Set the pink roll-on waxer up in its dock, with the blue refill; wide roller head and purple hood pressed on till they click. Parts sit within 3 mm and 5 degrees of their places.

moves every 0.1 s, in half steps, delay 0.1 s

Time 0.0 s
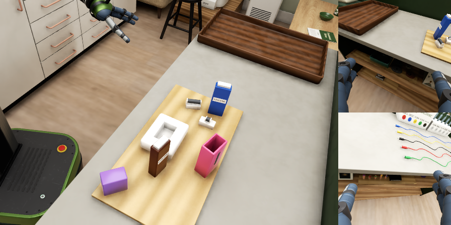C546 R405634309552558437452459423126t500425646i512574647m488574647e369570413 L478634485585552491491497400126t500575645i512426647m488426647e356573485

hold
R498502501 L498502501
R498508501e500508500 L498508501e500508500
R498516501e500518500 L500516500e500518500
R500526500e500528500 L500526500e500528500
R500536500e500538500 L500536500e500538500
R500546500e500546500 L498546501e500546500
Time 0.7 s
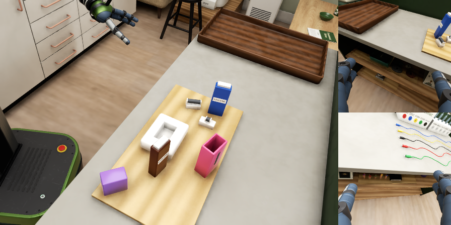C546 R405637309552558437452459423126t500425646i512574647m488574647e369572413 L478636485585552491491497400126t500575645i512426647m488426647e356576485

R497556499e501552497 L498554501e500552500
R497564499e500554496 L498562501e503554501
R497562499e501554497 L499562498e503554501
R500558500e499554498 L499558498e503554501
R500554500e500554500 L499554498e500554500
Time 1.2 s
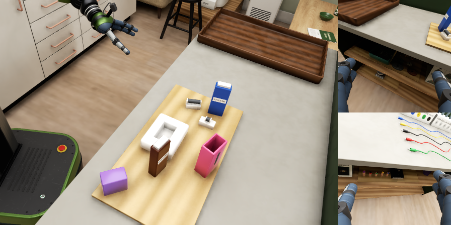C546 R405649309552558437452459423126t500425646i512574647m488574647e369583413 L478648485585552491491497400126t500575645i512426647m488426647e356586485

R500552500e500554500 L498552501e500554500
R498554501e500554500 L498554501e500554500
R498552501e501554502 L498552501e500554500
R498554501e500554500 L500552500e500554500
R498552501e500554500 L500550500e500554500
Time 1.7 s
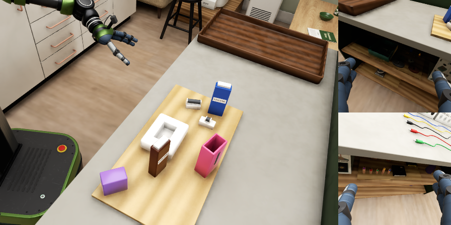C546 R405660309552558437452459423126t500425646i512574647m488574647e369594413 L478659485585552491491497400126t500575645i512426647m488426647e356597485

R500554500e500554500 L500554500e500554500
R500552500e500554500 L498552501e500554500
R500552500e500554500 L498552501e500554500
R498552501e500554500 L497554499e500554500
R498552501e500554500 L497554499e500554500
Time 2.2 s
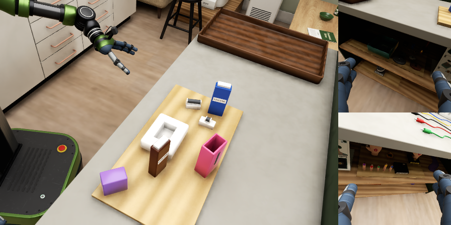C546 R405671309552558437452459423126t500425646i512574647m488574647e369605413 L478670485585552491491497400126t500575645i512426647m488426647e356608485

R498552501e500554500 L499552498e500554500
R500554500e500554500 L500552500e500554500
R500552500e500554500 L500552500e500554500
R500554500e500554500 L498554501e500554500
R497554499e500554500 L498554501e500554500
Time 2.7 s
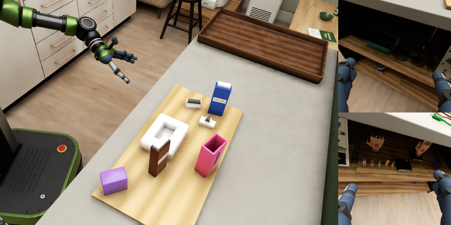C546 R405682309552558437452459423126t500425646i512574647m488574647e369616413 L478682485585552491491497400126t500575645i512426647m488426647e356620485

R498552501e500554500 L498552501e500554500
R497554499e500554500 L500554500e500554500
R500552500e500554500 L500552500e500554500
R500554500e500554500 L500554500e500554500
R500554500e500554500 L500552500e500554500
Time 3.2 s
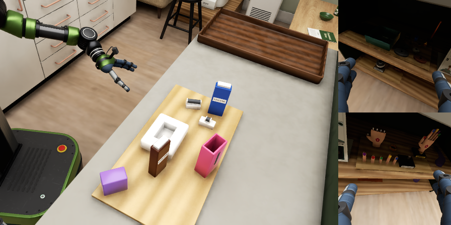C546 R405694309552558437452459423126t500425646i512574647m488574647e369628413 L478693485585552491491497400126t500575645i512426647m488426647e356631485

R498552501e500554500 L498552501e500554500
R498554501e500554500 L498552501e500554500
R498552501e500554500 L498552501e498554501
R500550500e500554500 L500550500e497554499
R500544500e499554503 L500544500e496554500
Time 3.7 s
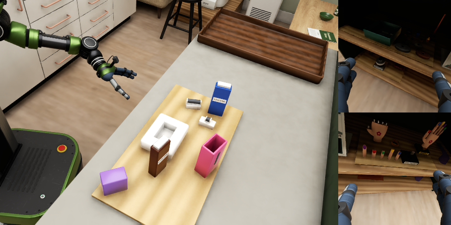C546 R405705309552558437452459423126t500425646i512574647m488574647e369639413 L478704485585552491491497400126t500575645i512426647m488426647e356642485

R500536500e499548503 L499536498e495548498
R500526500e501536502 L497526499e496534500
Re500520500 Le497520499
R498508501
L500502500
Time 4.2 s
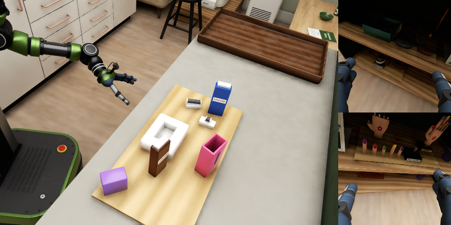C546 R405712309552558437452459423126t500425646i512574647m488574647e369648413 L478711485585552491491497400126t500575645i512426647m488426647e355651485

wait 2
R499500498
hold
L498494501502502499500t500495500i500505500m500505500
L500472500512508496500t500488500i500512500m500512500
L499444498524518490500t500488500i500512500m500512500
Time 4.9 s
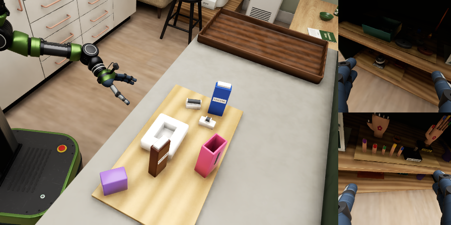C546 R405712309552558437452459423126t500425646i512574647m488574647e369648413 L478711485585552491491498400126t500572646i512429647m488429647e356651485

L503408492539530485500t500489500i500511500m500511500
L505382487550540480500t500489500i500511500m500511500
L509370478557544476500i500506500m500506500
L514370469560548473500t500490501i500507501m500507501
L520376459562550472500t500498500i500503500m500503500
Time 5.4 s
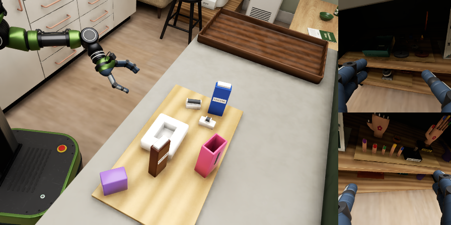C546 R405712309552558437452459423126t500425646i512574647m488574647e369648413 L479690482588544485469530410093t500555646i512445647m488445647e353650485

L524382450561550470500i500500499m500500499
L528392439559550471500t500486499i500511500m500511500
L533398430558550469500t500499500i500502500m500502500
L537404422557552467500t500488499i500510500m500510500
L541410415557552467500t500506500i500497500m500497500
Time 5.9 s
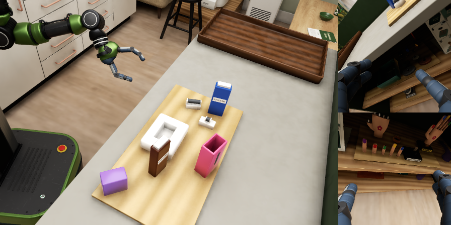C546 R405712309552558437452459423126t500425646i512574647m488574647e369648413 L485667470589535470454571447077t500547646i512452647m488452647e359652489

L543416407557552467500
L546422399557550467500t500507500
L550426393556550468500
L552432388556550468500
L554438384555550466500
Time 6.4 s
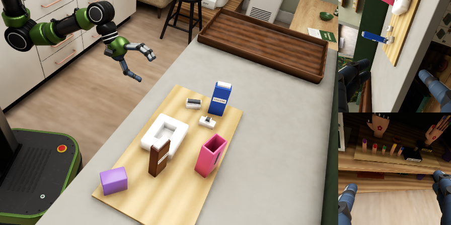C546 R405712309552558437452459423126t500425646i512574647m488574647e369648413 L494651452583531453461592493084t500551646i512450647m488450647e377654491

L554444380555548466500
L555448377553546467500
L557450376553546467500
L557454376553544467500
L557456376553544467500
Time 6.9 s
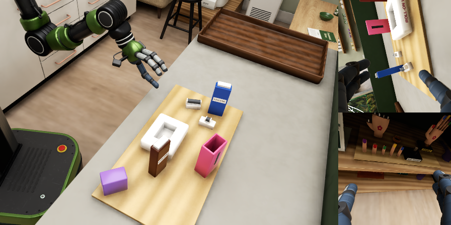C546 R405712309552558437452459423126t500425646i512574647m488574647e369648413 L507639424570535438493590543084t500551646i512450647m488450647e400650481

L558458373553542467500
L558458373555542466500
L558460373554540465500
L561462374556540464500
L561466374557538461500
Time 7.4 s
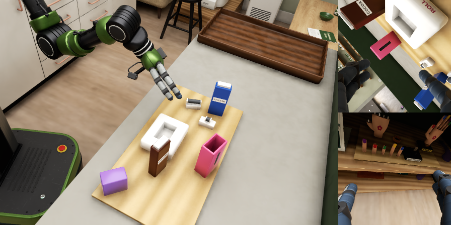C546 R405712309552558437452459423126t500425646i512574647m488574647e369648413 L519631397560545434530564570084t500551646i512450647m488450647e417640465

L562470373558536460500
L565476374559534457500
L565484379557532458500
L561498397553528463500
L551510422542522468500
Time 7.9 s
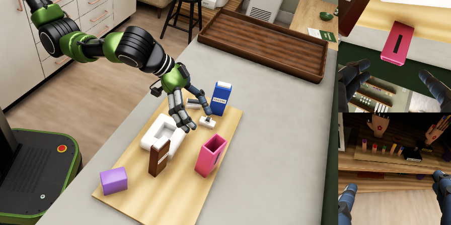C546 R405712309552558437452459423126t500425646i512574647m488574647e369648413 L533627371558555440561519577084t500551646i512450647m488450647e428624446

L531510454525514479500
hold
L503502496503502496500
hold
hold
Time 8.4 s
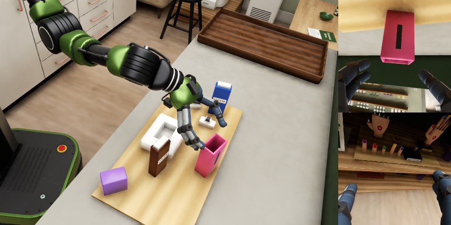C546 R405712309552558437452459423126t500425646i512574647m488574647e369648413 L538628363560558444569500573084t500551646i512450647m488450647e432615439

L499502503
L505518502499498498500t500496500i500504500m500504500
L513538498
L515552495t500496500
L514552493t500496500i500504500m500504500
L510546493t500496500i500504500m500504500
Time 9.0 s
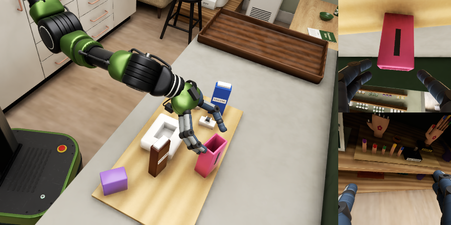C546 R405712309552558437452459423126t500425646i512574647m488574647e369648413 L540633362560557444568500573077t500548646i512453647m488453647e432614439

L506534495t500496500i500504500m500504500
L503518496t500496500i500504500m500504500
Lt500495500i500504500m500504500
Lt500495500i500505500m500505500
L499498503t500495500i500505500m500505500
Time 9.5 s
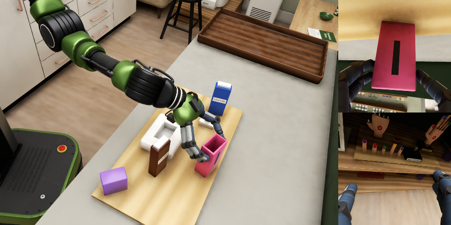C546 R405712309552558437452459423126t500425646i512574647m488574647e369648413 L542640361560557444568500573066t500542646i512458647m488459647e433612438

Lt500495500i500505500m500505500
Lt500500499i500500499m500500499
Lt500493499i500505499m500505499
Lt500486497i500510498m500510498
Lt500481496i500515498m500515498
hold
Li500516498m500516498
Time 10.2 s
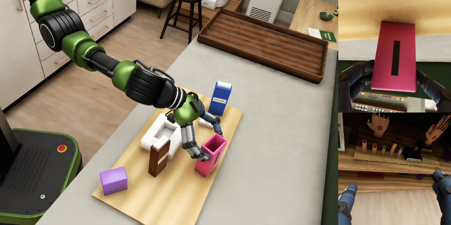C546 R405712309552558437452459423126t500425646i512574647m488574647e369648413 L542640361560557444568500573058t500537645i512462646m488462646e433612438

Lt500482497
hold
hold
hold
hold
L497496504
L496494504
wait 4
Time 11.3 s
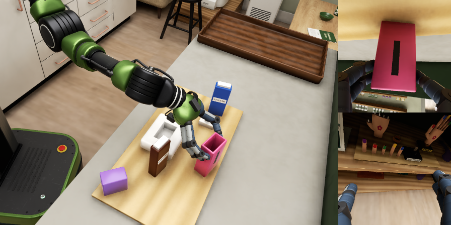C546 R405712309552558437452459423126t500425646i512574647m488574647e369648413 L542640361560557444568500573057t500537645i512462647m488462647e433613438

L492476506500496500500
L484454512500490500500
L460434528500484500500
L434430548500480500500
L413436563500478500500
L402446573500478500500
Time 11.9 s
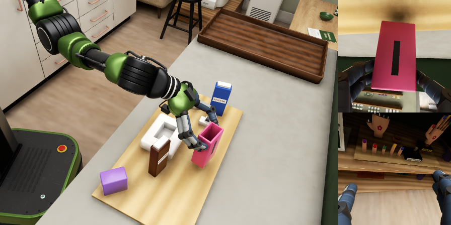C546 R405712309552558437452459423126t500425646i512574647m488574647e369648413 L537632365564557449562500578057t500537645i512462647m488462647e430617439

L398460577501478502500
L400474578501478502500
L414496565501478502500
L434514551500480500500
L460518531
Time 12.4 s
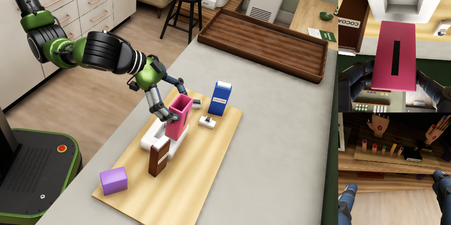C546 R405712309552558437452459423126t500425646i512574647m488574647e369648413 L518624380571558460549500587057t500537645i512462647m488462647e418630445

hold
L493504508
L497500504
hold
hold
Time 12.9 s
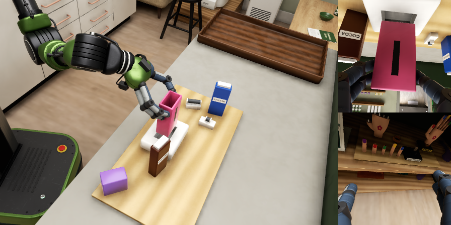C546 R405712309552558437452459423126t500425646i512574647m488574647e369648413 L513627383573558464544500590057t500537645i512462647m488462647e414633447

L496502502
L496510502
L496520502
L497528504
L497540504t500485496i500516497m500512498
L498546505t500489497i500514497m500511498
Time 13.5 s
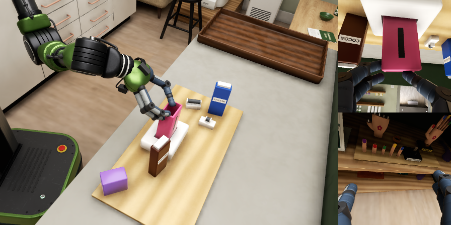C546 R405712309552558437452459423126t500425646i512574647m488574647e369648413 L512630383573558464545500589029t500520642i512472645m488476645e413634447

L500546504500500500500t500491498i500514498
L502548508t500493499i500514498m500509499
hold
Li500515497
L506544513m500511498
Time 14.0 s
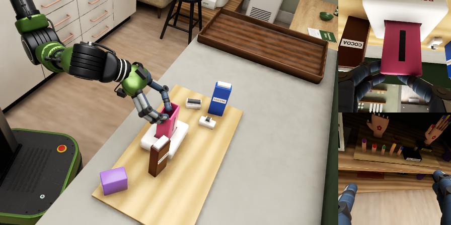C546 R404712309552558437451459423126t500425646i512574647m488574647e369648413 L511632382574555462546500589022t500513641i512472646m488477645e412635448

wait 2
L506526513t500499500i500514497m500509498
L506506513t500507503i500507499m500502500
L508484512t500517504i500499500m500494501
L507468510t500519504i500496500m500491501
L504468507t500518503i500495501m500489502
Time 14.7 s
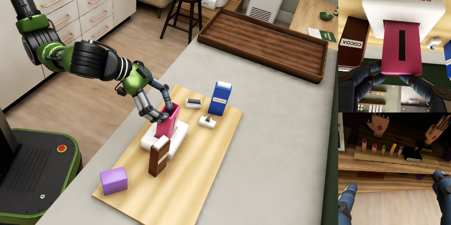C546 R405712309552558437452459423126t500425646i512574647m488574647e369648413 L512631383573557463546500589027t500518643i512472646m488477645e413635448

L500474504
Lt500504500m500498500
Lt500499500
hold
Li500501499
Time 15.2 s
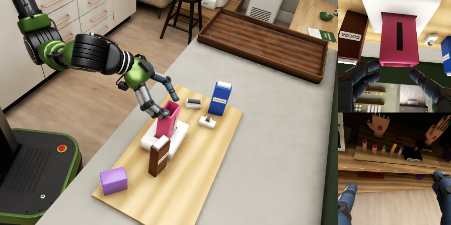C546 R405712309552558437452459423126t500425646i512574647m488574647e369648413 L513627384573558464545500589051t500535645i512467647m488468647e414634447

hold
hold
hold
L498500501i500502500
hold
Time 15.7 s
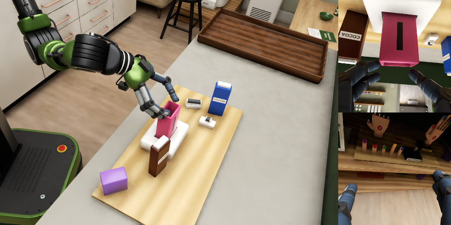C546 R405712309552558437452459423126t500425646i512574647m488574647e369648413 L513627383573557464545500590049t500533646i512467646m488468646e414634447

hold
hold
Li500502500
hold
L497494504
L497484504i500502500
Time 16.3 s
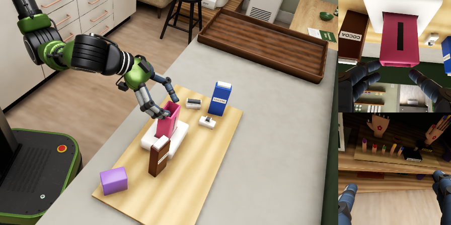C546 R405712309552558437452459423126t500425646i512574647m488574647e369648413 L513627383573557464545500589048t500533646i512468647m488468646e414634447

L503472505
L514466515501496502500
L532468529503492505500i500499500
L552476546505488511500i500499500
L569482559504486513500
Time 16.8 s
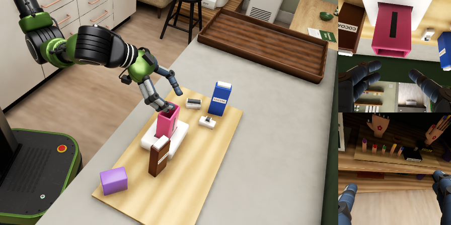C546 R405712309552558437452459423126t500425646i512574647m488574647e369648413 L515623385573558465543500590048t500533646i512469647m488468646e416632446

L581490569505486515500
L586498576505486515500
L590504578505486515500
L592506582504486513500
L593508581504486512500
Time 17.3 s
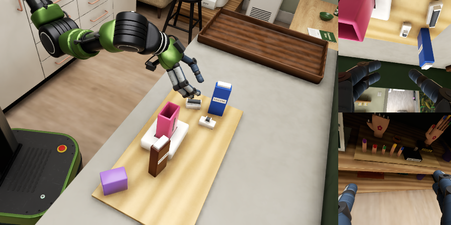C546 R405712309552558437452459423126t500425646i512574647m488574647e369648413 L533622400569568476533500594048t500533646i512468647m488468646e428624446

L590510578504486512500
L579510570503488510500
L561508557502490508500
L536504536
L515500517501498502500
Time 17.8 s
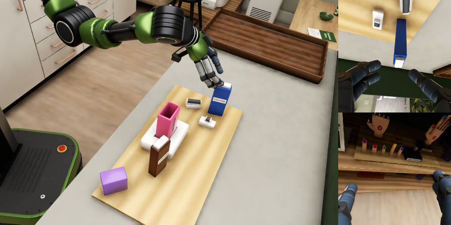C546 R405712309552558437452459423126t500425646i512574647m488574647e369648413 L550624415565574483525500597048t500533646i512468647m488468646e440615450

hold
hold
L504512500t500498500i500502500m500501500
L510528497t500495500i500505500m500505500
L514538497t500495500
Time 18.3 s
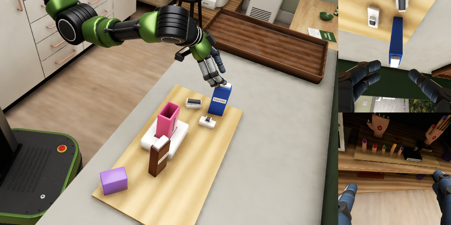C546 R405712309552558437452459423126t500425646i512574647m488574647e369648413 L552626416565574484524500597047t500532646i512469647m488468646e442613451

L514538497t500495500i500505500m500505500
L513530498500500500500t500495500i500505500m500505500
L508522498t500495500i500505500m500505500
L504512500t500495500i500505500m500505500
Lt500495500i500505500m500505500
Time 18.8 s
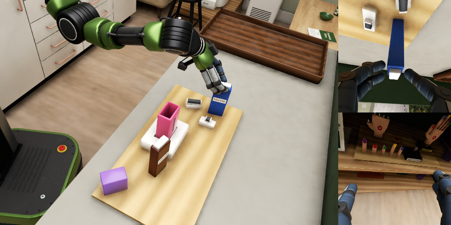C546 R405712309552558437452459423126t500425646i512574647m488574647e369648413 L555632415565574484524500597031t500525646i512477647m488476646e443612451

Lt500495500i500505500m500505500
Lt500495500i500505500m500505500
Lt500499500i500501500m500505500
Lm500505500
Lt500498499i500502499m500501500
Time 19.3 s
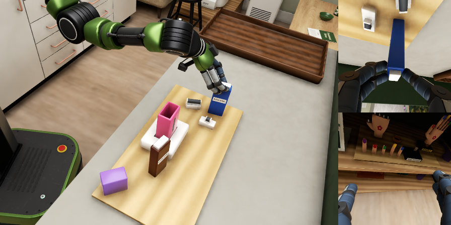C546 R405712309552558437452459423126t500425646i512574647m488574647e369648413 L555633415565574484524500597023t500521646i512480647m488482647e443612451

Lt500491497i500507498m500503498
Lt500484494i500511496m500508496
Lt500481492i500515495m500512495
Lt500483493
hold
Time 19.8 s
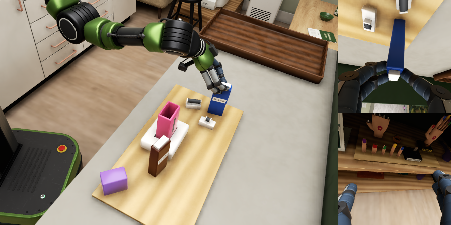C546 R405712309552558437452459423126t500425646i512574647m488574647e369648413 L555633415565574484524500597019t500518645i512481647m488484645e443612451

hold
L496478500500512500500
L489456496500528500500
L473430486500548500500
L456416475500562500500
L442410464500572500500
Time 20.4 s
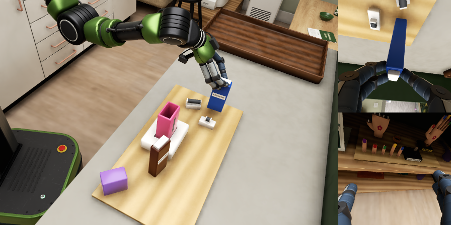C546 R405712309552558437452459423126t500425646i512574647m488574647e369648413 L554628414562575475536500593018t500518644i512481647m488484646e442614452

L437410458497576499500
L431414454498576501500
L429416450498576501500t500485494i500516494
L425416448498576501500
L424420446498576501500
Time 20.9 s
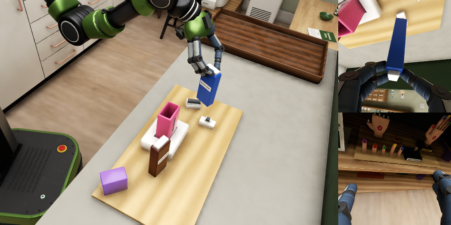C546 R405712309552558437452459423126t500425646i512574647m488574647e369648413 L539609403538575445581501558018t500518644i512481647m488484646e441618456

L426426445498578501500
L429434446498578501500
L433442450498578501500
L437454453499576503500
L443470457499576503500
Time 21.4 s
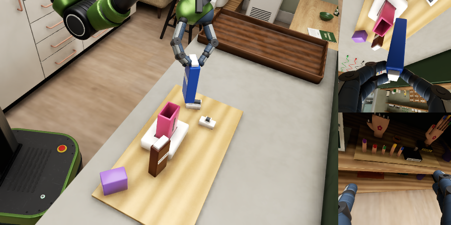C546 R405712309552558437452459423126t500425646i512574647m488574647e369648413 L524595391503575433600502507018t500518644i512481647m488484646e446611456

L452488461499574503500
L465512475498566501500
L479526484498554501500
L488524495498536501500
hold
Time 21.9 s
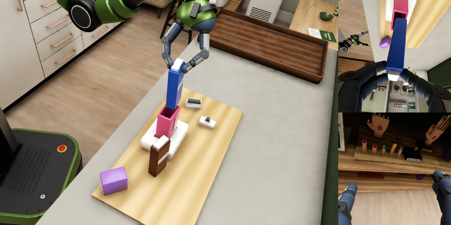C546 R405712309552558437452459423126t500425646i512574647m488574647e369648413 L515596384471574440592503460018t500518644i512481647m488484646e451604455

hold
hold
hold
L500500500500502504500
L499502498500504509500
L499506498
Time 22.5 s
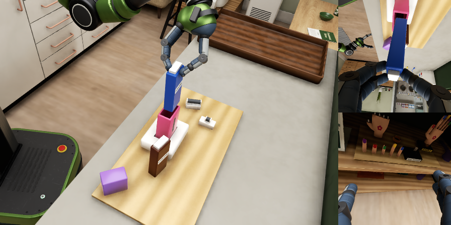C546 R405712309552558437452459423126t500425646i512574647m488574647e369648413 L515597384467574441589504455018t500518644i512481647m488484646e452603456

L498510501
L498518501
L497524504
L496538502
L496552502
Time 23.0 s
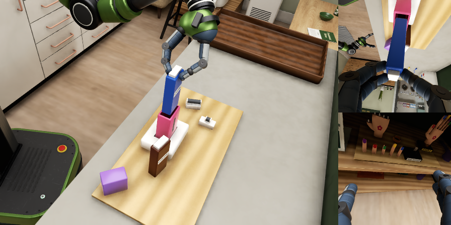C546 R405712309552558437452459423126t500425646i512574647m488574647e369648413 L515600384464573442588507454018t500518644i512481647m488484646e452602456

L498566501
L499576503
L499580503t500485495i500517494
L497580504
L496574502
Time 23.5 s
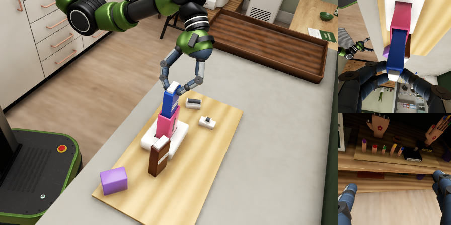C546 R405712309552558437452459423126t500425646i512574647m488574647e369648413 L515612384464573442588507454018t500518644i512481647m488484646e449609457

L496564502
L496548502
L498530501
L498516501
hold
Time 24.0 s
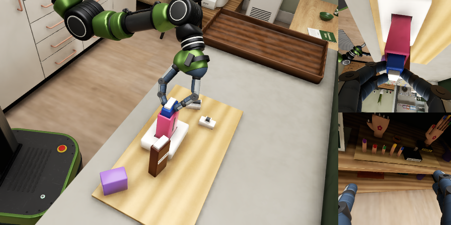C546 R405712309552558437452459423126t500425646i512574647m488574647e369648413 L515626384464573442588507454018t500518645i512481647m488484646e446614459

hold
hold
L498498501
hold
hold
hold
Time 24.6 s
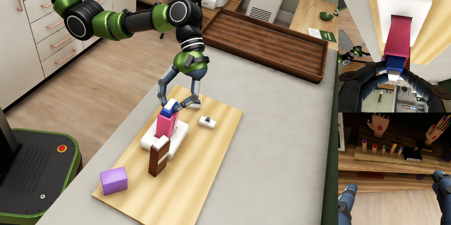C546 R405712309552558437452459423126t500425646i512574647m488574647e369648413 L515627384464573442588507454018t500518645i512481647m488484646e446614459

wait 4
Lt500486495m500510497
Lt500493498i500508498m500505499
Lt500501500i500499500m500499500
Lt500502500i500498500m500498500
Lt500502500i500497500m500497500
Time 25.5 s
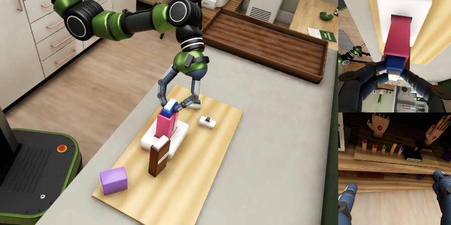C546 R405712309552558437452459423126t500425646i512574647m488574647e369648413 L515627384464573442588507454020t500519645i512480647m488483646e446614459

Lt500503500i500496500m500496500
Lt500509500i500492500m500491500
Lt500510500i500492500m500490500
hold
Lm500495501
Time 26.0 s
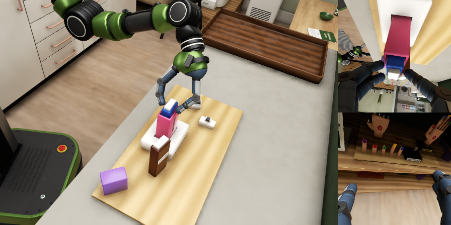C546 R405712309552558437452459423126t500425646i512574647m488574647e369648413 L515627384464573442588507454036t500527645i512473647m488475646e446614459

hold
hold
L509500522498496501500t500505500i500496500m500495500
L521504543496490500500t500513500i500487500m500487500
L537514571493482499500t500513500i500487500m500486500
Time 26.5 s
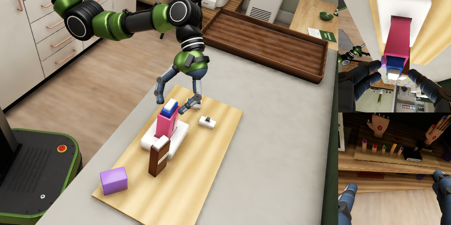C546 R405712309552558437452459423126t500425646i512574647m488574647e369648413 L515627385464573441589507455048t500533645i512468647m488468647e446614459

L546526589491476500500
L550538600490474498500
L550548602490472498500t500502500
L549554600490472498500
L549558599490472498500
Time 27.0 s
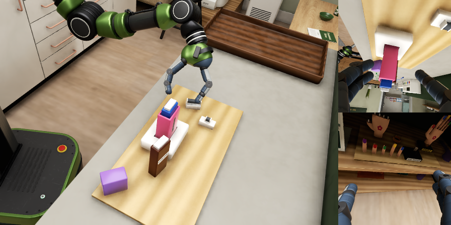C546 R405712309552558437452459423126t500425646i512574647m488574647e369648413 L526634403476569431595504470071t500545645i512457647m488456647e444621469

L548562597489472496500
L545562596491472495500
L539556583492476497500
L532546569494480496500
L519530544
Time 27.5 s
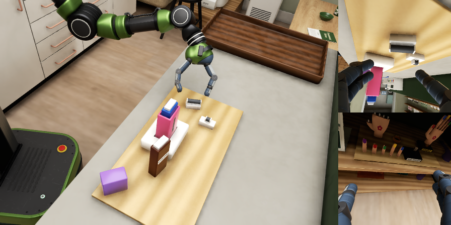C546 R405712309552558437452459423126t500425646i512574647m488574647e369648413 L536646422491564424599501489072t500545645i512457647m488456647e440628480

hold
hold
L498498501500498500500
hold
hold
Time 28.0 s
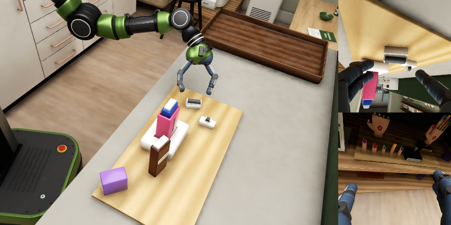C546 R405712309552558437452459423126t500425646i512574647m488574647e369648413 L538649426494563423600500493072t500545645i512457647m488456647e439629482

hold
L498514492t500495500i500505500m500505500
L498528483
L497538479498500501500t500495500
L497540479t500495500i500505500m500505500
L497534484t500495500i500505500m500505500
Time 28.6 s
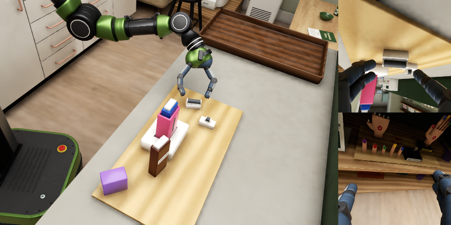C546 R405712309552558437452459423126t500425646i512574647m488574647e369648413 L538652424494563423600500493063t500541645i512461647m488460647e439629481

L496526488t500495500i500505500m500505500
L496514493t500495500i500505500m500505500
L498506496t500495500i500505500m500505500
Lt500495500i500506500m500505500
Lt500495500i500506500m500506500
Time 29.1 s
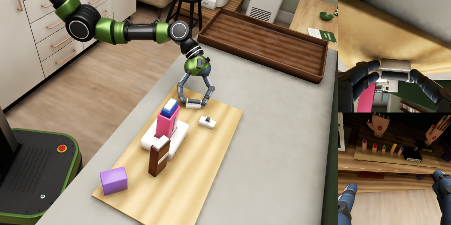C546 R405712309552558437452459423126t500425646i512574647m488574647e369648413 L538657421494563422600500493051t500534646i512467647m488466647e438630481

Lt500501500i500501500m500506500
Lt500492498i500506498m500506498
Lt500478493i500517495m500516495
Lt500464485i500527491m500525491
Lt500463483i500529490m500527490
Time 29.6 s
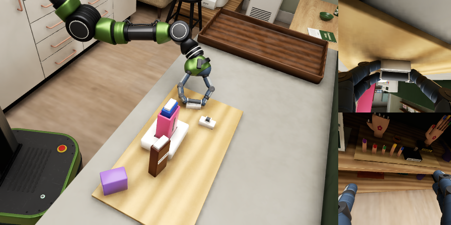C546 R405712309552558437452459423126t500425646i512574647m488574647e369648413 L538658421494563422600500493044t500531645i512470646m488471646e438630481

Lt500464484i500530490m500528490
Lt500465485
Lm500529490
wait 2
L496472502500490500500
L496444500500478500500
L490406494502462499500
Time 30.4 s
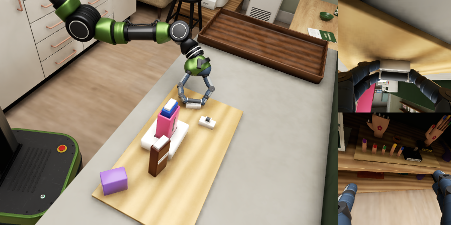C546 R405712309552558437452459423126t500425646i512574647m488574647e369648413 L538657421495563422600501494042t500530644i512470647m488470646e438630481

L483380484502450499500
L472368467502442499500
L464368453500436500500
L452380434499434498500
L442394419499434498500
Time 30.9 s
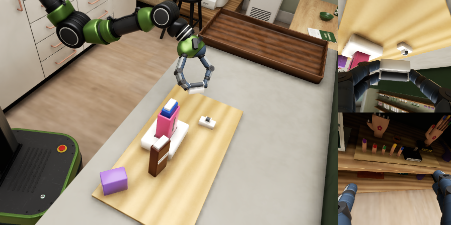C546 R405712309552558437452459423126t500425646i512574647m488574647e369648413 L535635417521564426596500528042t500530644i512470647m488470646e430635475

L433412406500436500500
L426424396500438500500
L423438389500436500500
L423452389500436500500
L433476404500440500500
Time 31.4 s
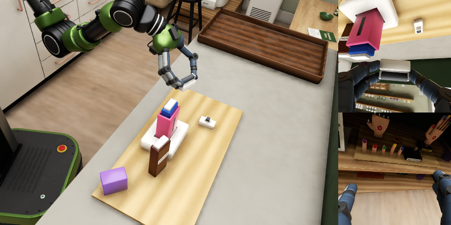C546 R405712309551558437452459423126t500425646i512574647m488574647e369648413 L522617398552564443574500568042t500530644i512470647m488470646e424633457

L449498427499448498500
L468506458499464498500
L484506481
hold
R499498503
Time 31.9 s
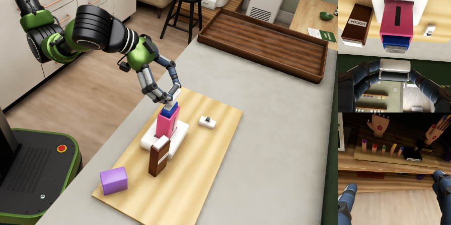C546 R405712309552558437452459423126t500425646i512574647m488574647e369648413 L513615384568563463547500588042t500530644i512470647m488470646e419628443

hold
hold
L496500502
L497502504498500501500
L497506504
L497510504
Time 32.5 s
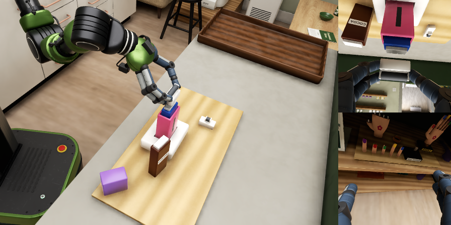C546 R405712309552558437452459423126t500425646i512574647m488574647e369648413 L513615384568563463547500588042t500530644i512470647m488470646e419628443

L496512502
L496512502
L498512501
L499514503
L499514503
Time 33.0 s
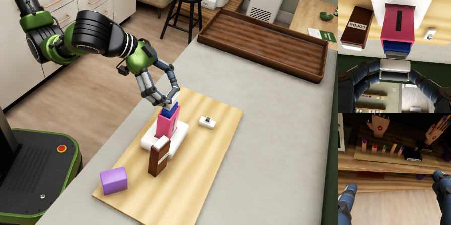C546 R405712309552558437452459423126t500425646i512574647m488574647e369648413 L512618384568563463547501588042t500530644i512470647m488470646e418629443

L497514504
L497514504
L496514502
L498516501
L498520501
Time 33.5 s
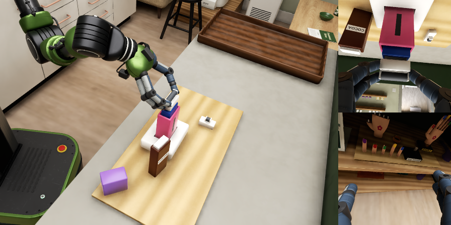C546 R405712309552558437452459423126t500425646i512574647m488574647e369648413 L512620384568563463547501588042t500530644i512470647m488470646e417630444

L498522501
L498526501
L498530501
L500532500
L500536500
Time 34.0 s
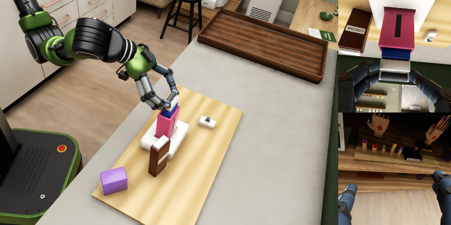C546 R405712309552558437452459423126t500425646i512574647m488574647e369648413 L512621384569562463547501588042t500530644i512470647m488471646e417631445

L498534501
L498540501
L498544501
L500548500
L503502501500500500500
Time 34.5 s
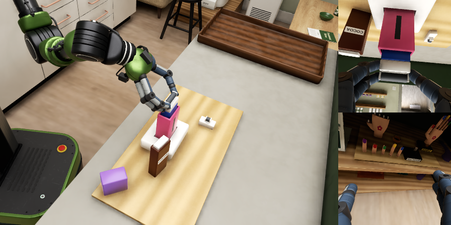C546 R404712309552558437451459423126t500425646i512574647m488574647e369648413 L512622384570561462547501588043t500530644i512470646m488470646e416631446

hold
hold
hold
hold
L498504501
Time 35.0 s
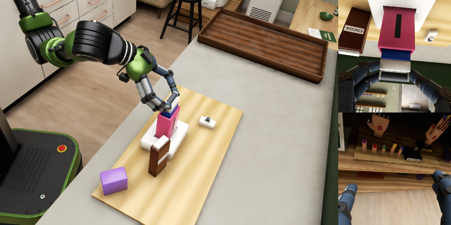C546 R405712309552558437452459423126t500425646i512574647m488574647e369648413 L513622384570560462547501588042t500530644i512470646m488470646e416631445

L498502501
L500494500
L499490503
L499490503
hold
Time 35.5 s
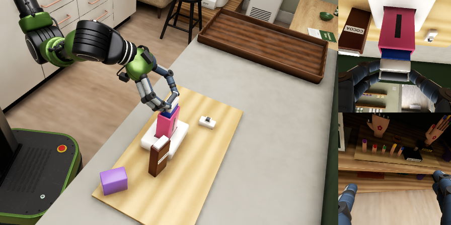C546 R405712309552558437452459423126t500425646i512574647m488574647e369648413 L513622384570561463547501588042t500530644i512470646m488470646e416631445

hold
hold
hold
L498502501t500469488i500526492m500525492
L498506501500500500500t500487497i500511498m500511498
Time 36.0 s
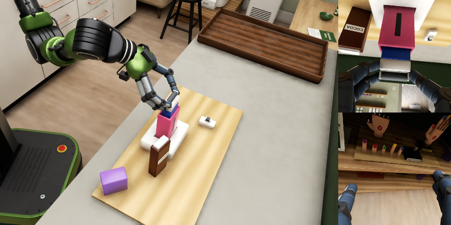C546 R405712309552558437452459423126t500425646i512574647m488574647e369648413 L513621384570561462547501588042t500530644i512470646m488470646e417631445

Lt500501500i500499500m500499500
L495500503t500502500i500498500m500498500
L478488513500506500500t500503500i500497500m500497500
L457480521499514498500t500503500i500497500m500497500
L432484516499526498500t500511501i500490500m500490500
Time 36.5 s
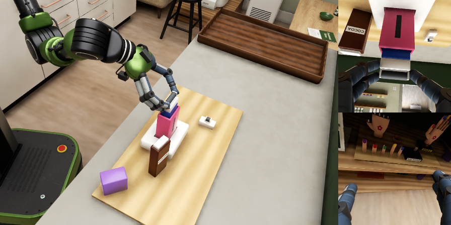C546 R405712309552558437452459423126t500425646i512574647m488574647e369648413 L511621384569561461548501588049t500533644i512467647m488467647e416631445

L416496501499536498500t500517501i500484500m500483500
L412514476499542498500
L419528453498544496500
L430542430498546496500
L436550416497544499500
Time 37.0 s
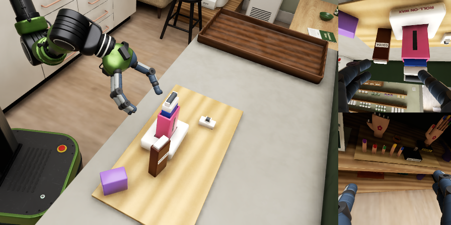C546 R405712309552558437452459423126t500425646i512574647m488574647e369648413 L495622380558560444569500572081t500550645i512451647m488451647e408639452

L444556405497544499500
L449558400497542499500
L454562398497540499500
L459562400497538499500
L467554409497532499500
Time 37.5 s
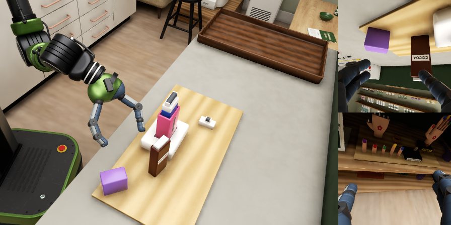C546 R405712309552558437452459423126t500425646i512574647m488574647e369648413 L484634360539559429588500548082t500550645i512451647m488450647e403642454

L473544426497526499500
L481526453497516499500
hold
hold
hold
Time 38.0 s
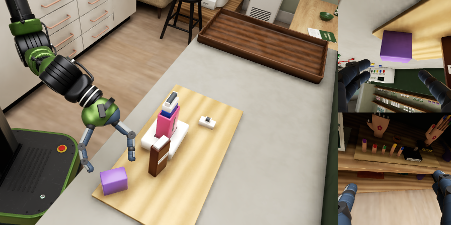C546 R405712309552558437452459423126t500425646i512574647m488574647e369648413 L479642347528558423594500535083t500550645i512451647m488450647e402641451

hold
L502522495t500495500i500504500m500504500
L505542488t500494500i500505500m500505500
L507556483
L507554483499500498500t500495500i500505500m500505500
L505544487t500495500i500505500m500505500
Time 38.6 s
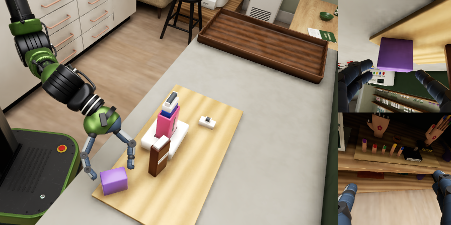C546 R405712309552558437452459423126t500425646i512574647m488574647e369648413 L480648345528557423594501535073t500545645i512455647m488455647e402641451

L502532490t500495500i500505500m500505500
L500518496t500495500i500505500m500505500
Lt500495500i500505500m500505500
Lt500495500i500505500m500505500
Lt500499500i500505500m500505500
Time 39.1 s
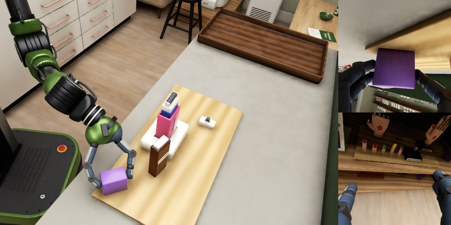C546 R405712309552558437452459423126t500425646i512574647m488574647e369648413 L481654343529557423594500535059t500538645i512462647m488462647e402640451

Lt500494499i500505499
Lt500479495i500516497m500516497
Lt500465489i500525494m500525494
Lt500462486i500529492m500529492
Li500531491m500531491
Lt500463486
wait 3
L498474501500496500500
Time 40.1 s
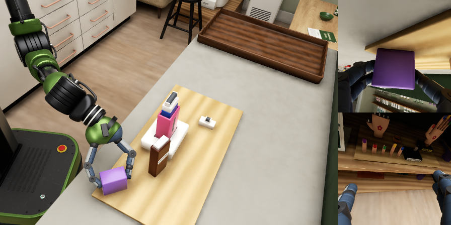C546 R405712309552558437452459423126t500425646i512574647m488574647e369648413 L481654343529557423594500535054t500535644i512463646m488463647e402640451

L498444501500490500500
L499404503500482500500
L501378506500476500500
L507362514500470500500
L514358524500466500500
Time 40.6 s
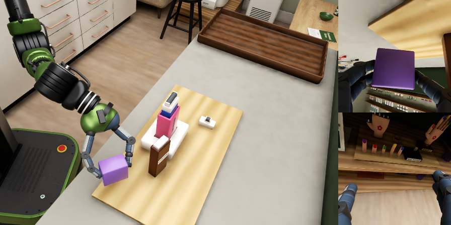C546 R405712309552558437452459423126t500425646i512574647m488574647e369648413 L482639344536557427590500544054t500535644i512463646m488463647e403638447

L526364539500462500500
L535372552500460500500
L550388569500460500500
L561406584500458500500
L572428596500460500500
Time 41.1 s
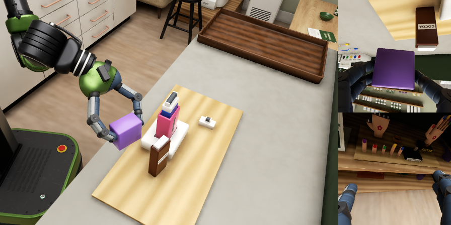C546 R405712309552558437452459423126t500425646i512574647m488574647e369648413 L489613353555557439574500567054t500535644i512463646m488463647e408630437

L579450606500460500500
L582470611500464500500
L582484611498466501500
L574494600498472501500
L560500582500478500500
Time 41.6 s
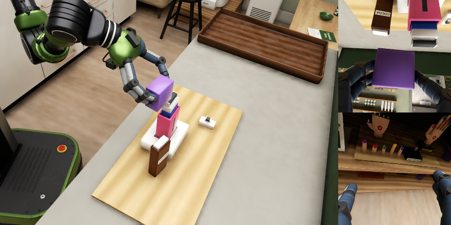C546 R405712309552558437452459423126t500425646i512574647m488574647e369648413 L506604375569557455554501584054t500535644i512463646m488463647e416626438

L537502553500486500500
L518500527
L505500511500496500500
hold
hold
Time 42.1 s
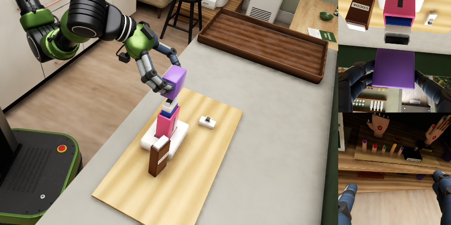C546 R405712309552558437452459423126t500425646i512574647m488574647e369648413 L513605384572558461547501588054t500535644i512463646m488463647e420626441

hold
L496502502501498497500
L496510502500498496500
L496524502
L498538501
L499554503
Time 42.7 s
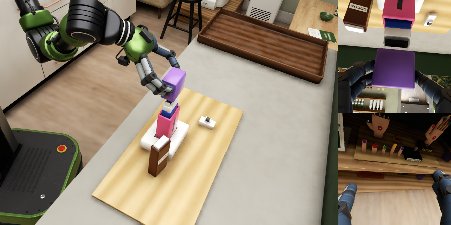C546 R405712309552558437452459423126t500425646i512574647m488574647e369648413 L513607384573557462546500589054t500535644i512463646m488463647e419627442

L499564503
L499558503
L497546504
L496526502
L496512502
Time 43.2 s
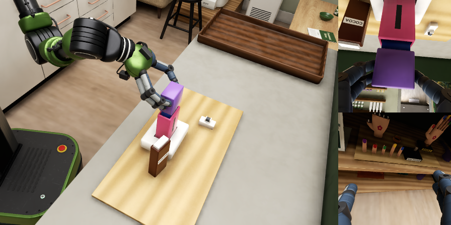C546 R405712309552558437452459423126t500425646i512574647m488574647e369648413 L513619384573556462546500589054t500535644i512463646m488463647e416631445

hold
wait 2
L499500503498500501500
L499502503498502501500
L499506503
L499510503
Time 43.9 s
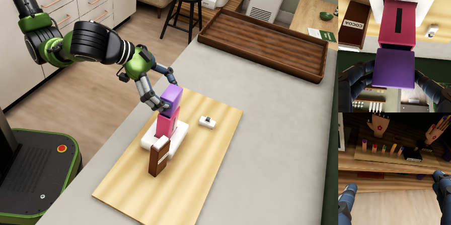C546 R405712309552558437452459423126t500425646i512574647m488574647e369648413 L513620384573556461546501589054t500535644i512463646m488463647e415632446

L499512503
L499514503
L496514502
L496516502
L498520501
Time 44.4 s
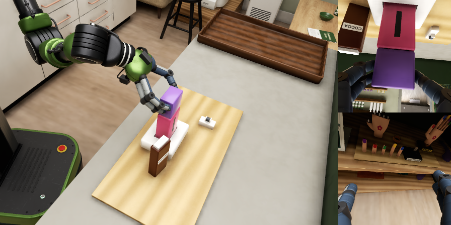C546 R405712309552558437452459423126t500425646i512574647m488574647e369648413 L513622384573556461547501588054t500535644i512463646m488463647e415633447

L499524503
L499528503
L499534503
L499536503
L499540503502500504500
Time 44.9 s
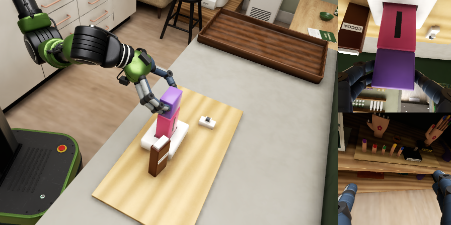C546 R405712309552558437452459423126t500425646i512574647m488574647e369648413 L513622384574555460547501588054t500534644i512463646m488463647e414634447

L501546502
L500550500
L503500501502500504500
hold
L503502501
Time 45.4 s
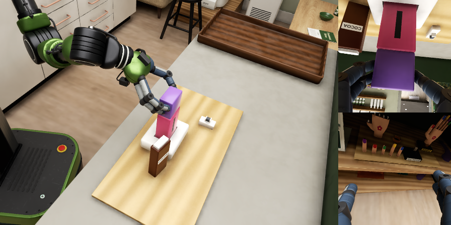C546 R404712309552558437451459423126t500425646i512574647m488574647e369648413 L513622384574553460547501588054t500534644i512463646m488463646e414634448

hold
hold
hold
L498496501502500504500
L498490501
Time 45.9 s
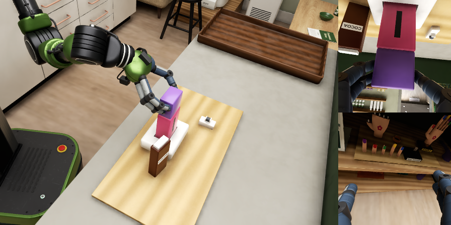C546 R405712309552558437452459423126t500425646i512574647m488574647e369648413 L513622384574555460547501588054t500534644i512463646m488463647e414634447

hold
hold
hold
hold
L497494504
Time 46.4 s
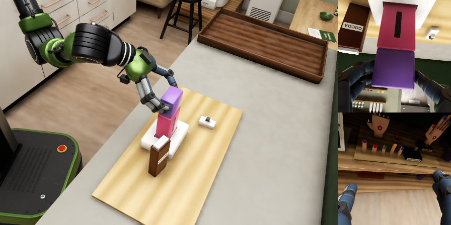C546 R405712309552558437452459423126t500425646i512574647m488574647e369648413 L513622384573557461547501588054t500534644i512463646m488463647e415633447

hold
L497498504t500481495i500516497m500516497
L497502504t500501500i500501500m500501500
L497504504t500501500i500499500m500499500
Lt500502500i500497500m500497500
L487492506t500502500i500496500m500496500
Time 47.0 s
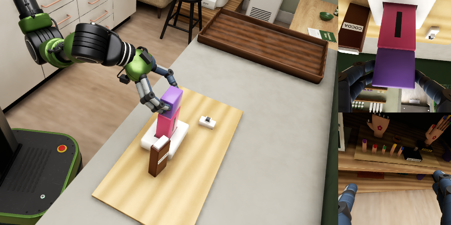C546 R405712309552558437452459423126t500425646i512574647m488574647e369648413 L513622384573556461547501588058t500537644i512462646m488462647e415633447

L474476515t500509500i500492500m500492500
L451460527t500511501i500491500m500491500
L427450538i500494500m500494500
L417450543
L417458541
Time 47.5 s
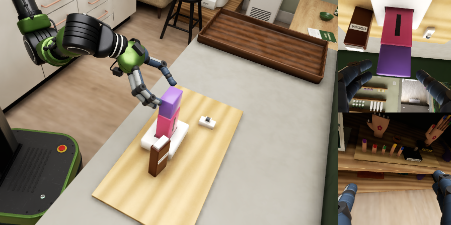C546 R405712309552558437452459423126t500425646i512574647m488574647e369648413 L508618386573556461547501588075t500546645i512453646m488453647e412635448

L437472531
L463484520
hold
hold
hold
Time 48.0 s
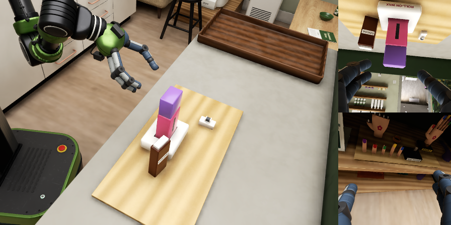C546 R405712309552558437452459423126t500425646i512574647m488574647e369648413 L495611393573556461547501588079t500548645i512452646m488452647e408638450

L498498501
hold
hold
hold
hold
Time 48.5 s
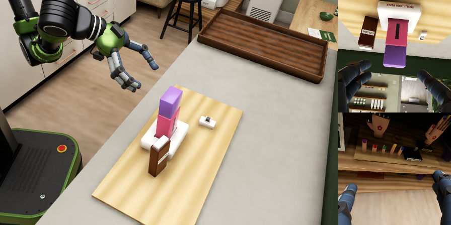C546 R405712309552558437452459423126t500425646i512574647m488574647e369648413 L495611393573556461547501588079t500548645i512452646m488452647e408638450

hold
hold
hold
hold
hold
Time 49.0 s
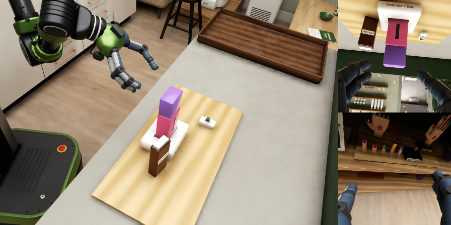C546 R405712309552558437452459423126t500425646i512574647m488574647e369648413 L495611393573556461547501588079t500548645i512452646m488452647e408638450

done
